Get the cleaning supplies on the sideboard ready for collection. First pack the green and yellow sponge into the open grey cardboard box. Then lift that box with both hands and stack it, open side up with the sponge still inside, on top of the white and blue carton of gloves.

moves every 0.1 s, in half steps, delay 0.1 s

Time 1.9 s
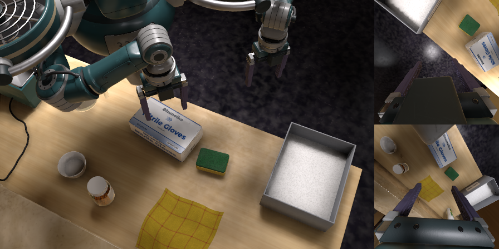C560 R484689370500600500595500532080e434651362 L549709407500600500405500468080e562664460

hold
R494502499503504500500 L490508490499494498500
R486504501507512500500e482502493 L475520473496484495500
R477508499512522499500e469500488 L458532457492476493500e496546448
R472510499514528499500e459498485 L444542444491470492500e492550432
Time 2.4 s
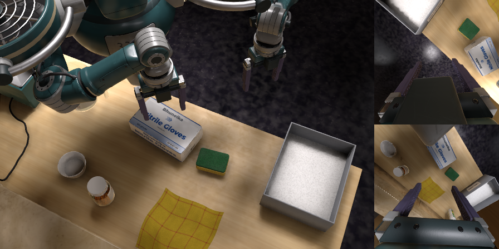C560 R482689370500600503596499527080e432651361 L546712404502600499408501461080e562666457

R468512501517530500500e454498485 L439546438490464490500e487544425
R467512499519530499500e449500485 L438548436488462491500e480544420
R467510499519530499500e446498488 L437548435488462491500e475536416
R467510499519532499500e446498490 L438548436488464491500e468532417
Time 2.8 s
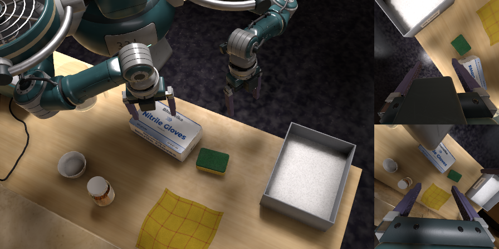C560 R476692370503599515600496506080e423651358 L534721392510599493420504440080e559676442

R467512499519532499500e444498492 L436550438490464490500e464522415
R467512499519532499500e446504495 L439552441490462490500e458514417
R467512499519532499500e448512497 L444560444487462490500e454514425
R467510499519532499500 L451570451487462490500e447526442
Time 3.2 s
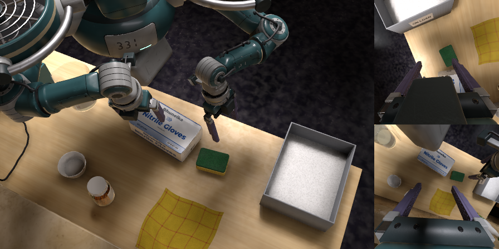C560 R469694370509596526598496482080e412651357 L521731379520597490439505421080e551681424

R469510498517530500500 L464580465488464491500
R472508499517528500500 L476586478490466493500
R477510499514524499500 L490580490491470494500
R480508500512518499500 L499566498494476495500
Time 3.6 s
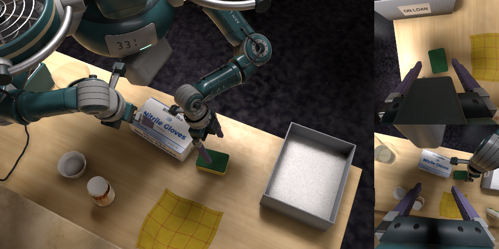C560 R463696369516592535592498462080e401654357 L515747372530595489461502408080e540688415

R487504500507512500500 L501544502495484496500
L500520503
R500500500
hold
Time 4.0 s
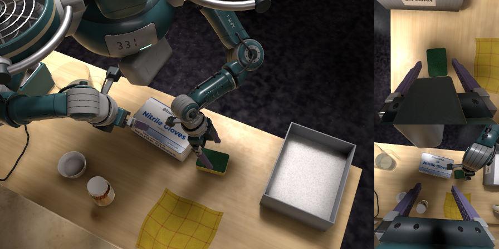C560 R461697369519591538589500455080e397656358 L515755372533594489470500405080e536692415

hold
L500522500
L500544500500500500497
L498558501
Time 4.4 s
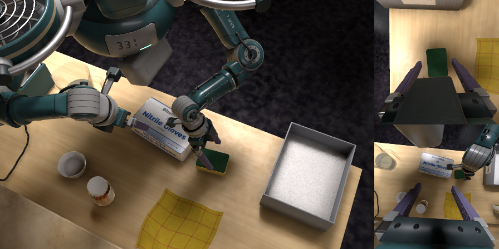C560 R461697369519591538589500455080e397656358 L515757372533594489470500405080e536693416

L498556501
L500548500500502500496
L500536500
L500520500500500500497
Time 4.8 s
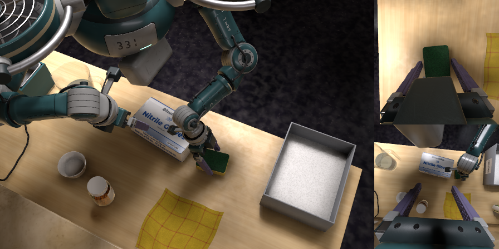C560 R461697369519591538589500455080e397656358 L515768372533594489469500405076e532696417

hold
L500500500500500500497
hold
L500500500500500500497
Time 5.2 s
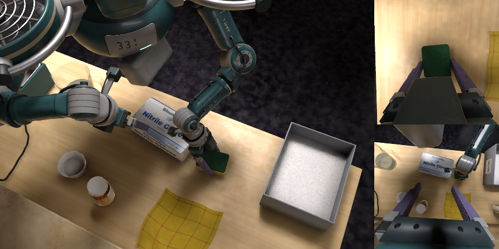C560 R461697369519591538589500455080e397656358 L515770372533594489469500405070e531697417

hold
L500500500500500500497
hold
L500500500500500500497
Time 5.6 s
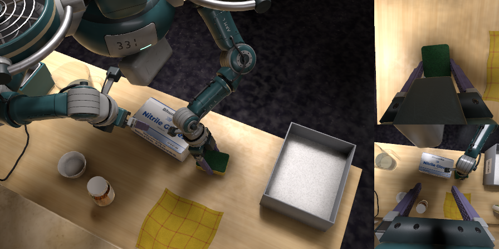C560 R461697369519591538589500455080e397656358 L515770372533594489469500405064e531697417

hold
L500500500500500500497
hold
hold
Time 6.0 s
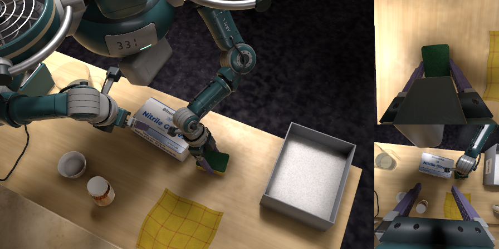C560 R461697369519591538589500455080e397656358 L515770372533594489469500405059e531697417

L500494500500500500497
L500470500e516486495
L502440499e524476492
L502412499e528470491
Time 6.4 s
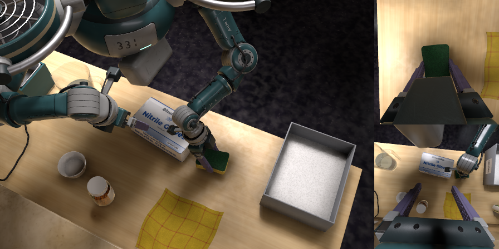C560 R461697369519591538589500455080e397656358 L515766372533594489469500405057e533696417

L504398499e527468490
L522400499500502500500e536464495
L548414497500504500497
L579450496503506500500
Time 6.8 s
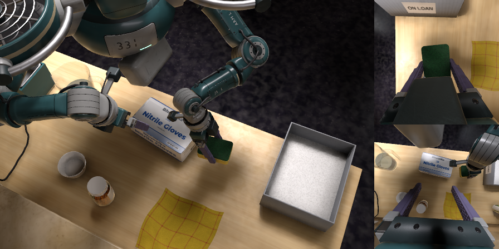C560 R461697369519591538589500455080e397656358 L517746372532594488468499405064e539690415

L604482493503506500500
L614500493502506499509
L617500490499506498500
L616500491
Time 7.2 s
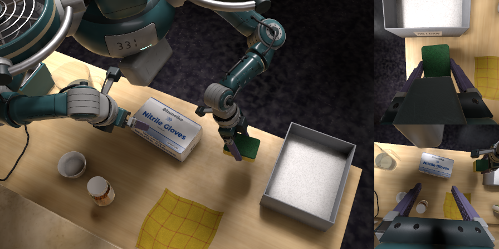C560 R461697369519591538589500455080e397656358 L538742370532594488464500407065e549683422

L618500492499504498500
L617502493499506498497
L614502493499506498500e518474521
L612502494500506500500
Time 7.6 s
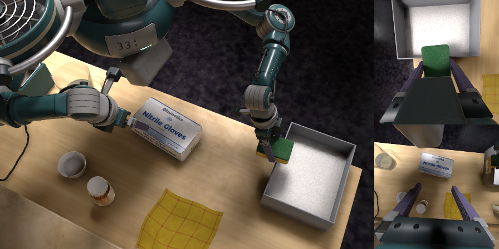C560 R461697369519591538589500455080e397656358 L562742369531594487461500408064e555678429

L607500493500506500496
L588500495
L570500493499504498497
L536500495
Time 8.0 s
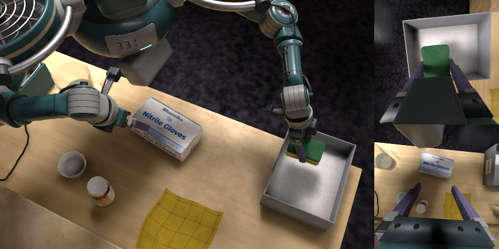C560 R461697369519591538589500455080e397656358 L582742367531594486458500409058e557674430

L513500498
hold
hold
hold
L498528501
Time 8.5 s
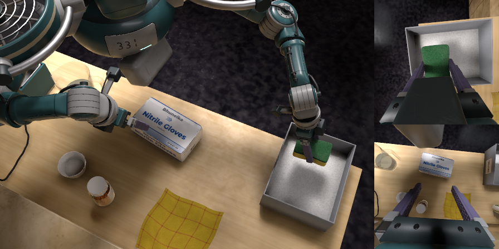C560 R461697369519591538589500455080e397656358 L586742367531594485457500410058e557674429

L498556501
L498576501
L499576498
L499564498
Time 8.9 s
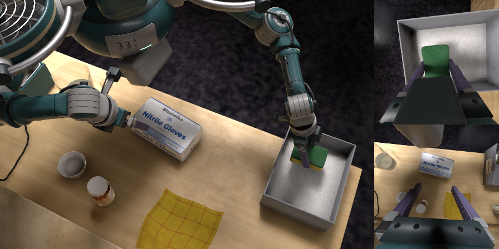C560 R461697369519591538589500455080e397656358 L585754367531594485457500410058e554678427

L498548501500500500516
L500524500
L500508500
hold
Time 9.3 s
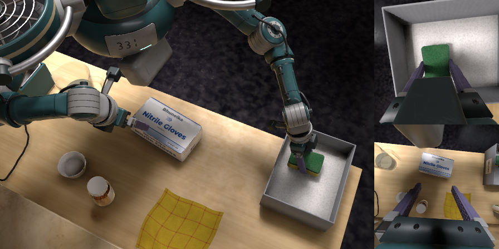C560 R461697369519591538589500455080e397656358 L585762367531594486457500410058e550683424

hold
hold
hold
hold
L500476500
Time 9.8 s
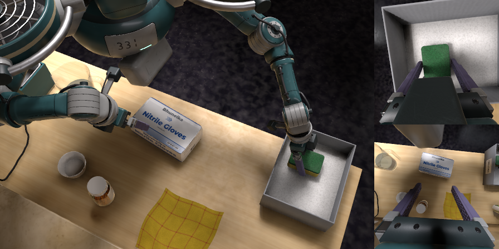C560 R461697369519591538589500455080e397656358 L585762367531594485457500410074e550683424

L500450500500500500460
L504428502
L508422507
L525436527
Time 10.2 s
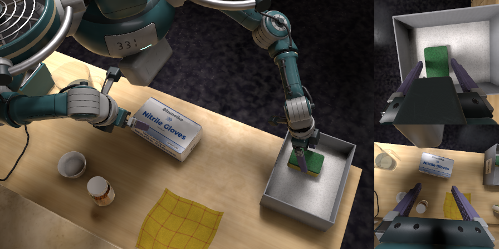C560 R461697369519591538589500455080e397656358 L585753367531594485457500410074e554679427

L544458549e527466547
L555484564
L554498562
L545506554
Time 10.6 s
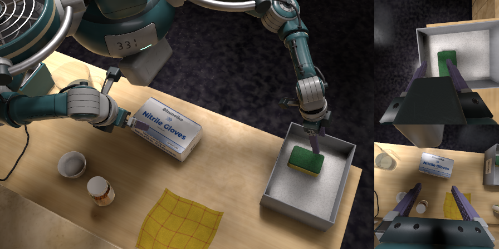C560 R461697369519591538589500455080e397656358 L593744375531594485457500410046e559673436

L535504541
L521502522
L509500508
hold
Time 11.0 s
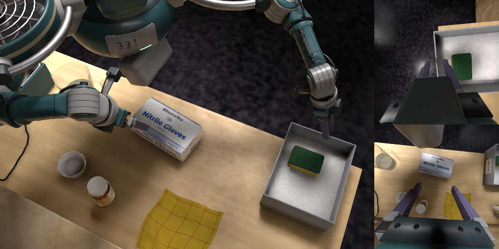C560 R461697369519591538589500455080e397656358 L600744384531594485457500410034e560671441

hold
hold
R503504500500500500460 L500518500
R508508501500500500460 L500538500
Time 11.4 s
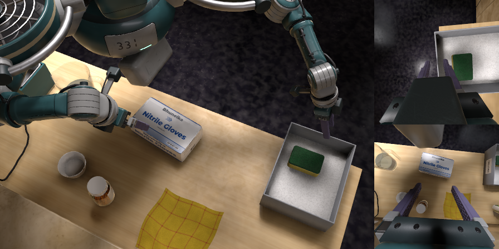C560 R461697369519591538589500455080e397656358 L601745384531594485457500410034e560672441

R511512502500502500460 L498548501
R511512502 L499546498500500500486
R511514502502502499460 L499538498
R513514500502502499465 L500530500499500498466
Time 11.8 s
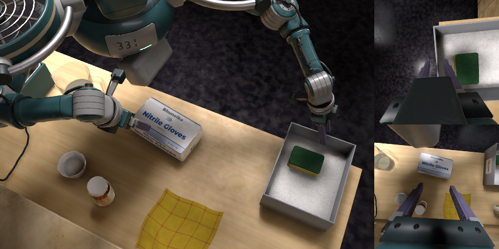C560 R463699370519591538589500455065e398657357 L600754384531594486457500410034e559675439

R514516502502504499500 L501516502
R514516502 L498506501
R514516502 L485500504500502500500
R516518501502502499500 L468502511500506500500
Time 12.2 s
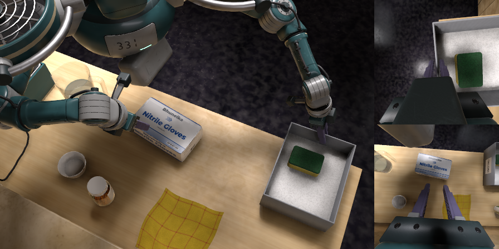C560 R466702370520590538588500453034e400659357 L600757384531594485457500410010e558677438

R517520502502504499500 L450502517501510502500
R518520504 L438502521501512502500
R518520504500504500500 L431502524500512500500
R518520501502504499500 L426502525501512502500
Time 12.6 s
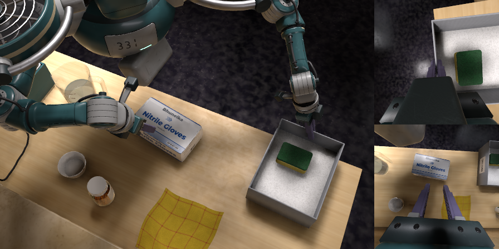C560 R470706370522590539587500451034e402661357 L590757387530594483451500413003e560675444

R518520501 L423502524501514502500
R517520502500502497500 L422502523501514502500
R518520504500504497500 L423502524501514502500
R518520504 L425502523501514502500
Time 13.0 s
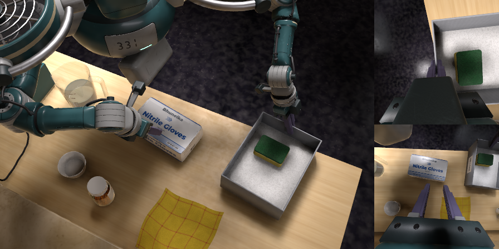C560 R473710371523589539586500449034e405663357 L575757392529594480443500418003e561672451

R518522501500504500500 L433502520500512500500
R518522501 L441502518500510500500
R518520501502504499500 L455502513500508500500
R518520504 L467500509500508500522
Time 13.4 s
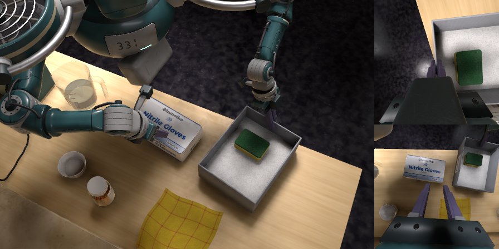C560 R477715371524589539585500447034e407665357 L562757396527594478437500422003e561671454

R518520504502504499500 L481500504
R520520503 L494496502500502500530
R518522501502504499500 L500472500
R518522501 L502448499501502502500
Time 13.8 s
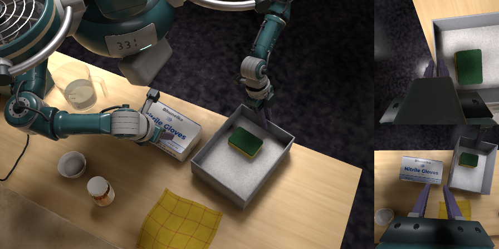C560 R481719372526588539584500446034e410668358 L558756397526594478435500424019e561672455

R518520501502504499500 L502446499506510501500
R520520503 L504458495511522502500
R520520503502504499500 L504474492514530502500
R520520503 L506482491517534502500
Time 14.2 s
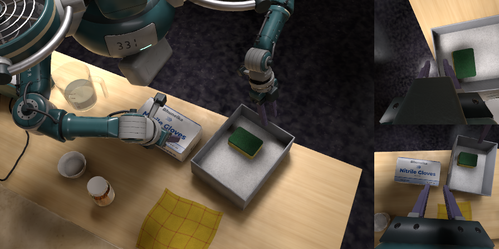C560 R485723373527588540583500444034e413670359 L559746397523595480428503431033e562666456

R518520501499504498500 L506488488518534501500
R518522501499504498500 L508490484518534501500
R518522501502504499500 L509494486518534501500
R518520504 L511498484518534501500e501504472
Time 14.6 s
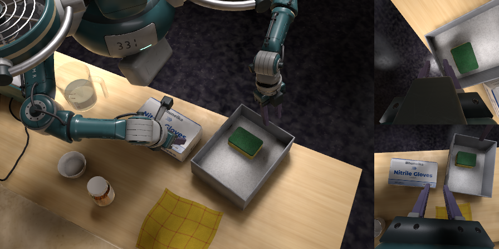C560 R489728373529587540581500442034e416672360 L560744394518597487413510451033e562667454

R518520504502502499500 L511500484518534501500e499508468
R518520501502504499500 L512500483516534501500
R518520501502504499500 L510504487518534501500
R518520501 L511502484517534500500
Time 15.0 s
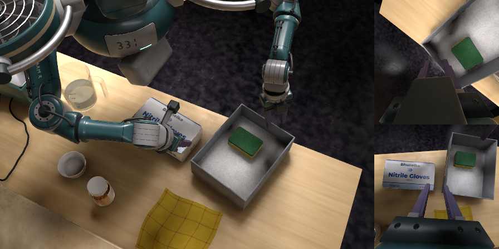C560 R492732374530586540580500440034e420675361 L562744391515599495404513475033e562669447

R520522503499504498500 L511502484517536500500
R517520502 L512500486517536500500
R517520502502504499500 L512500486518534501500
R516518501 L512502483517534502500
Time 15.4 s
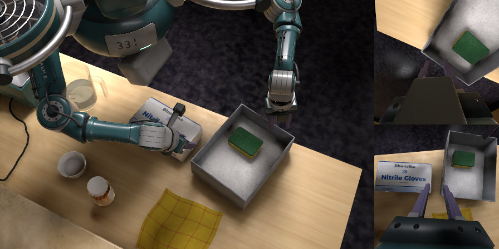C560 R496736374532586540579500438034e423677363 L565744388514599504401514501033e560671440

R517518502502502499500 L512502483517534502500
R514516502 L512500483517534500500
R514514502502504499500 L514500485517534500500
R513514500 L514500485517536500500
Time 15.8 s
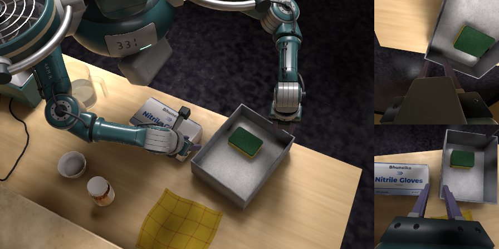C560 R499739374533585540578500437034e427679364 L567744385515598513404511527033e558673432

R514514502 L514500485516534501500
R511512502500502500500 L512500483517534500500
R511512502 L512500483517534500500
R508510501 L511500484516532501500
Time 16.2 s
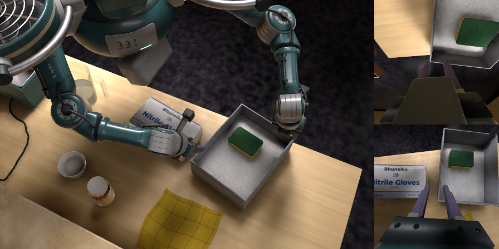C560 R502742375534585540577500436034e429680366 L570744382519596521414506550033e555674424

R508510501499502498500 L510502490513526500500
R508508501 L508500491510520500500
L505500494506512501500
hold
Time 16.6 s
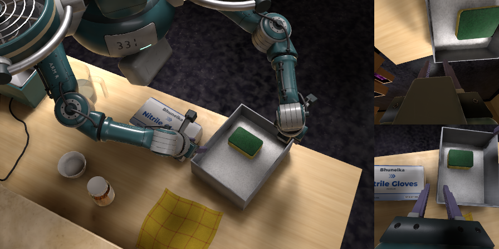C560 R503744375534585540576500435034e431681367 L572744379522594526424500564033e551674418

hold
hold
R500518497 L503518500
R503538498 L504538499500498500500
R503550498 L503548500
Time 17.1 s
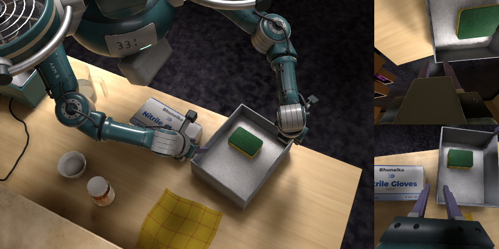C560 R504745375534585540576500435034e432681368 L572745379522594526424500565033e550675417

R506548495500498500486 L503546498500500500486
R506540495 L503538498499500498500
R504530499 L503530498
R502516499 L502516499
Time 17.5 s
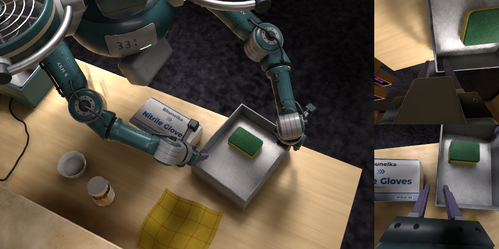C560 R505755374534585541577500436034e438684373 L573755379522594526424500565033e546679413

hold
hold
R499500498500500500480 L501500502
L501500502500500500475
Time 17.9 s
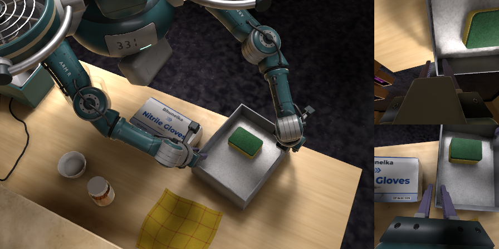C560 R505757374534585540577500436020e439685375 L573757379522594526424500565025e545679413

hold
hold
hold
hold
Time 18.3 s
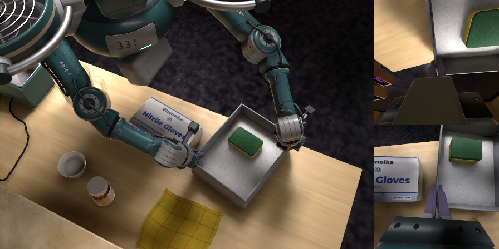C560 R505757374534585540577500436004e439685374 L573757379522594526424500564004e545679413

R500498500 L499498498
R500482500 L499482498
R500462500 L499462498
R500442500 L500442500
R495430504 L494430505
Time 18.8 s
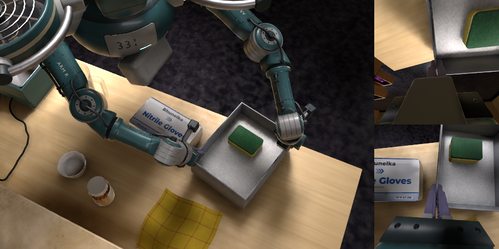C560 R504753374534585540576500436003e437684372 L573753379522594526424501564003e547678414

R480422507502496499500 L476422515501496502500e536462528
R461422511502494499500 L456424525501494502500
R437440519503492500500 L434442539501492502500
R423462527503490500500 L417464549501490502500
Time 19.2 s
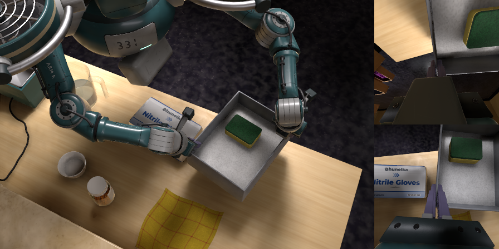C560 R501738375533585540578499437003e427678365 L569738381522594526422501563003e554671420

R413484530503490500500 L408486553501490502500
R413494530503490500500 L405496553502490503500
R411500531503490500500 L405500553501490502500e505502514
R411500531503490500500 L405500553501490502500e502502506
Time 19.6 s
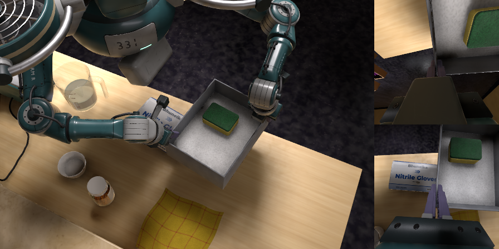C560 R484733381530585543582500442003e410677361 L551733392520594528418501557003e557671427

R413500530502490499500 L407500552501490502500e500498497
R413500530503490500500 L407502552501490502500e496498488
R414500529503490500500 L407502552500490503500e493496480
R416500528501490502500 L407502549500490503500e487502472
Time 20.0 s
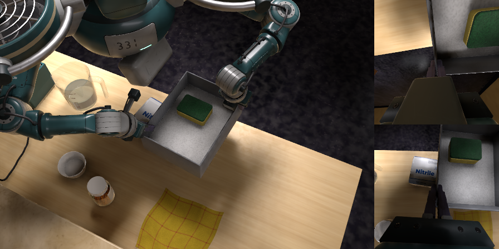C560 R466734387528585545586499448003e394677363 L532733403518594529414501551003e557671427

R423502527503490500500 L415504546501492502500e483508468
R433508524503492500500 L425506540501492502500e481512467
R450520517502494499500 L445518530e482518476
R467530509500494500500 L463530520498496501500
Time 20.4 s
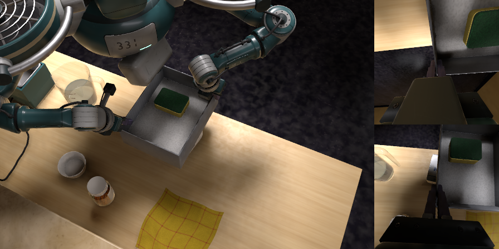C560 R450734392524585547589500454003e380674367 L515734412516594531411500545003e554672421

R485532504 L482530509
R497524502 L494524502
R500514500 L499514498
hold
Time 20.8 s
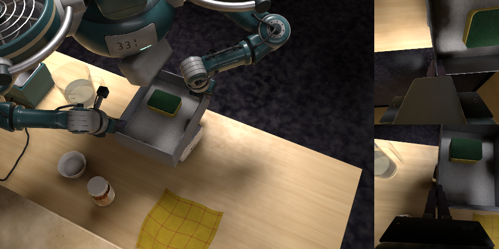C560 R445740394523585547590500456003e377676370 L510740415515594531410500544003e551676419

hold
hold
R501502502500500500524 L500500500500500500524
hold
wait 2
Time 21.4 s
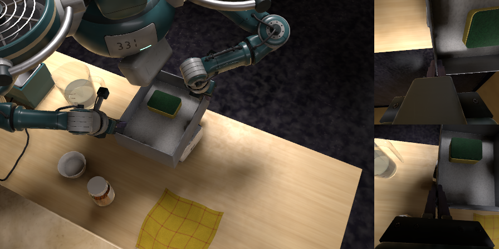C560 R445740393523585547590500456004e378676370 L510740415515594531410500544005e551676419

hold
hold
hold
hold
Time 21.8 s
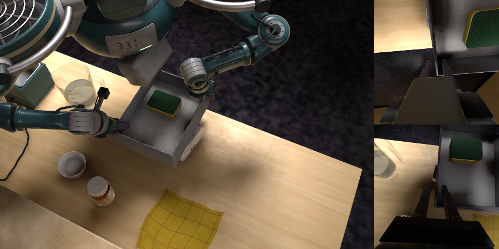C560 R445740394523585547590500457027e378676370 L510740415515594531410500544027e551676419

R500486500500500500540 L500488500500500500540
R500460500500500500540 L500464500500500500540
R492438496500500500540 L509442496500500500540e513464498
R476428491500500500540 L527434493500500500540e522444506
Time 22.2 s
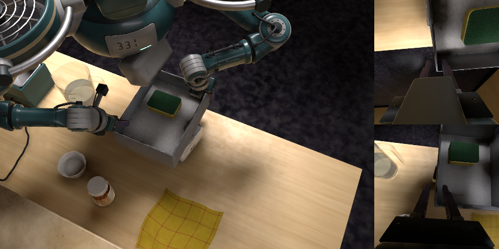C560 R445735394523585547590500456035e377675370 L510736415515594531410500544027e552675419

R451438481502500499540 L552446489500500500540e530442527
R424462474 L575472484500500500540
R410482472 L589494482500500500537
R409488471501500502500 L590500481502500499500
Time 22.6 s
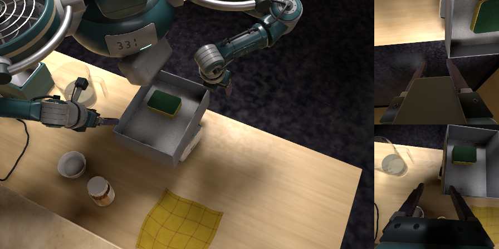C560 R434725389524585547590499456071e368666374 L522727412514594530410500544056e557665425

R420492472 L581502482
R433492477 L566502486
R455496486 L546502491
R477498492 L524500495499500498500
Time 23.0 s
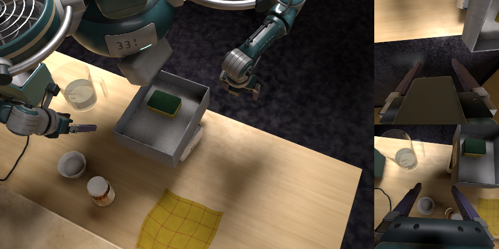C560 R419723385524585548590499456080e359660384 L537727409514594531410499543079e561662434

R493500498
L500500500
hold
hold
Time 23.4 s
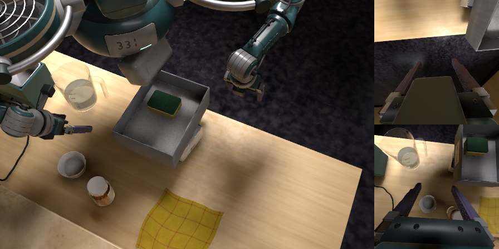C560 R417723384523585548590500456080e358660385 L539727409515594531410500543079e561662435

hold
hold
hold
hold
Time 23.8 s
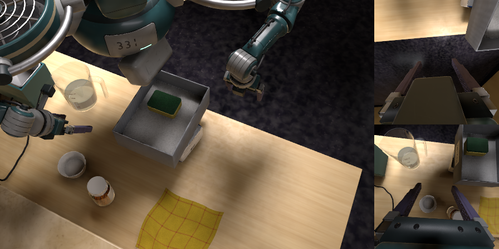C560 R417723384523585548590500456080e358660385 L539727409515594531410500544079e561662435

hold
hold
hold
hold
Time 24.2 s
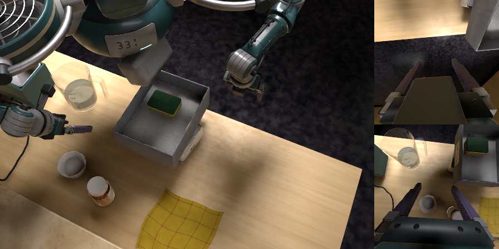C560 R417723384523585548590500456080e358660385 L539727409515594531410500544079e561662435

done
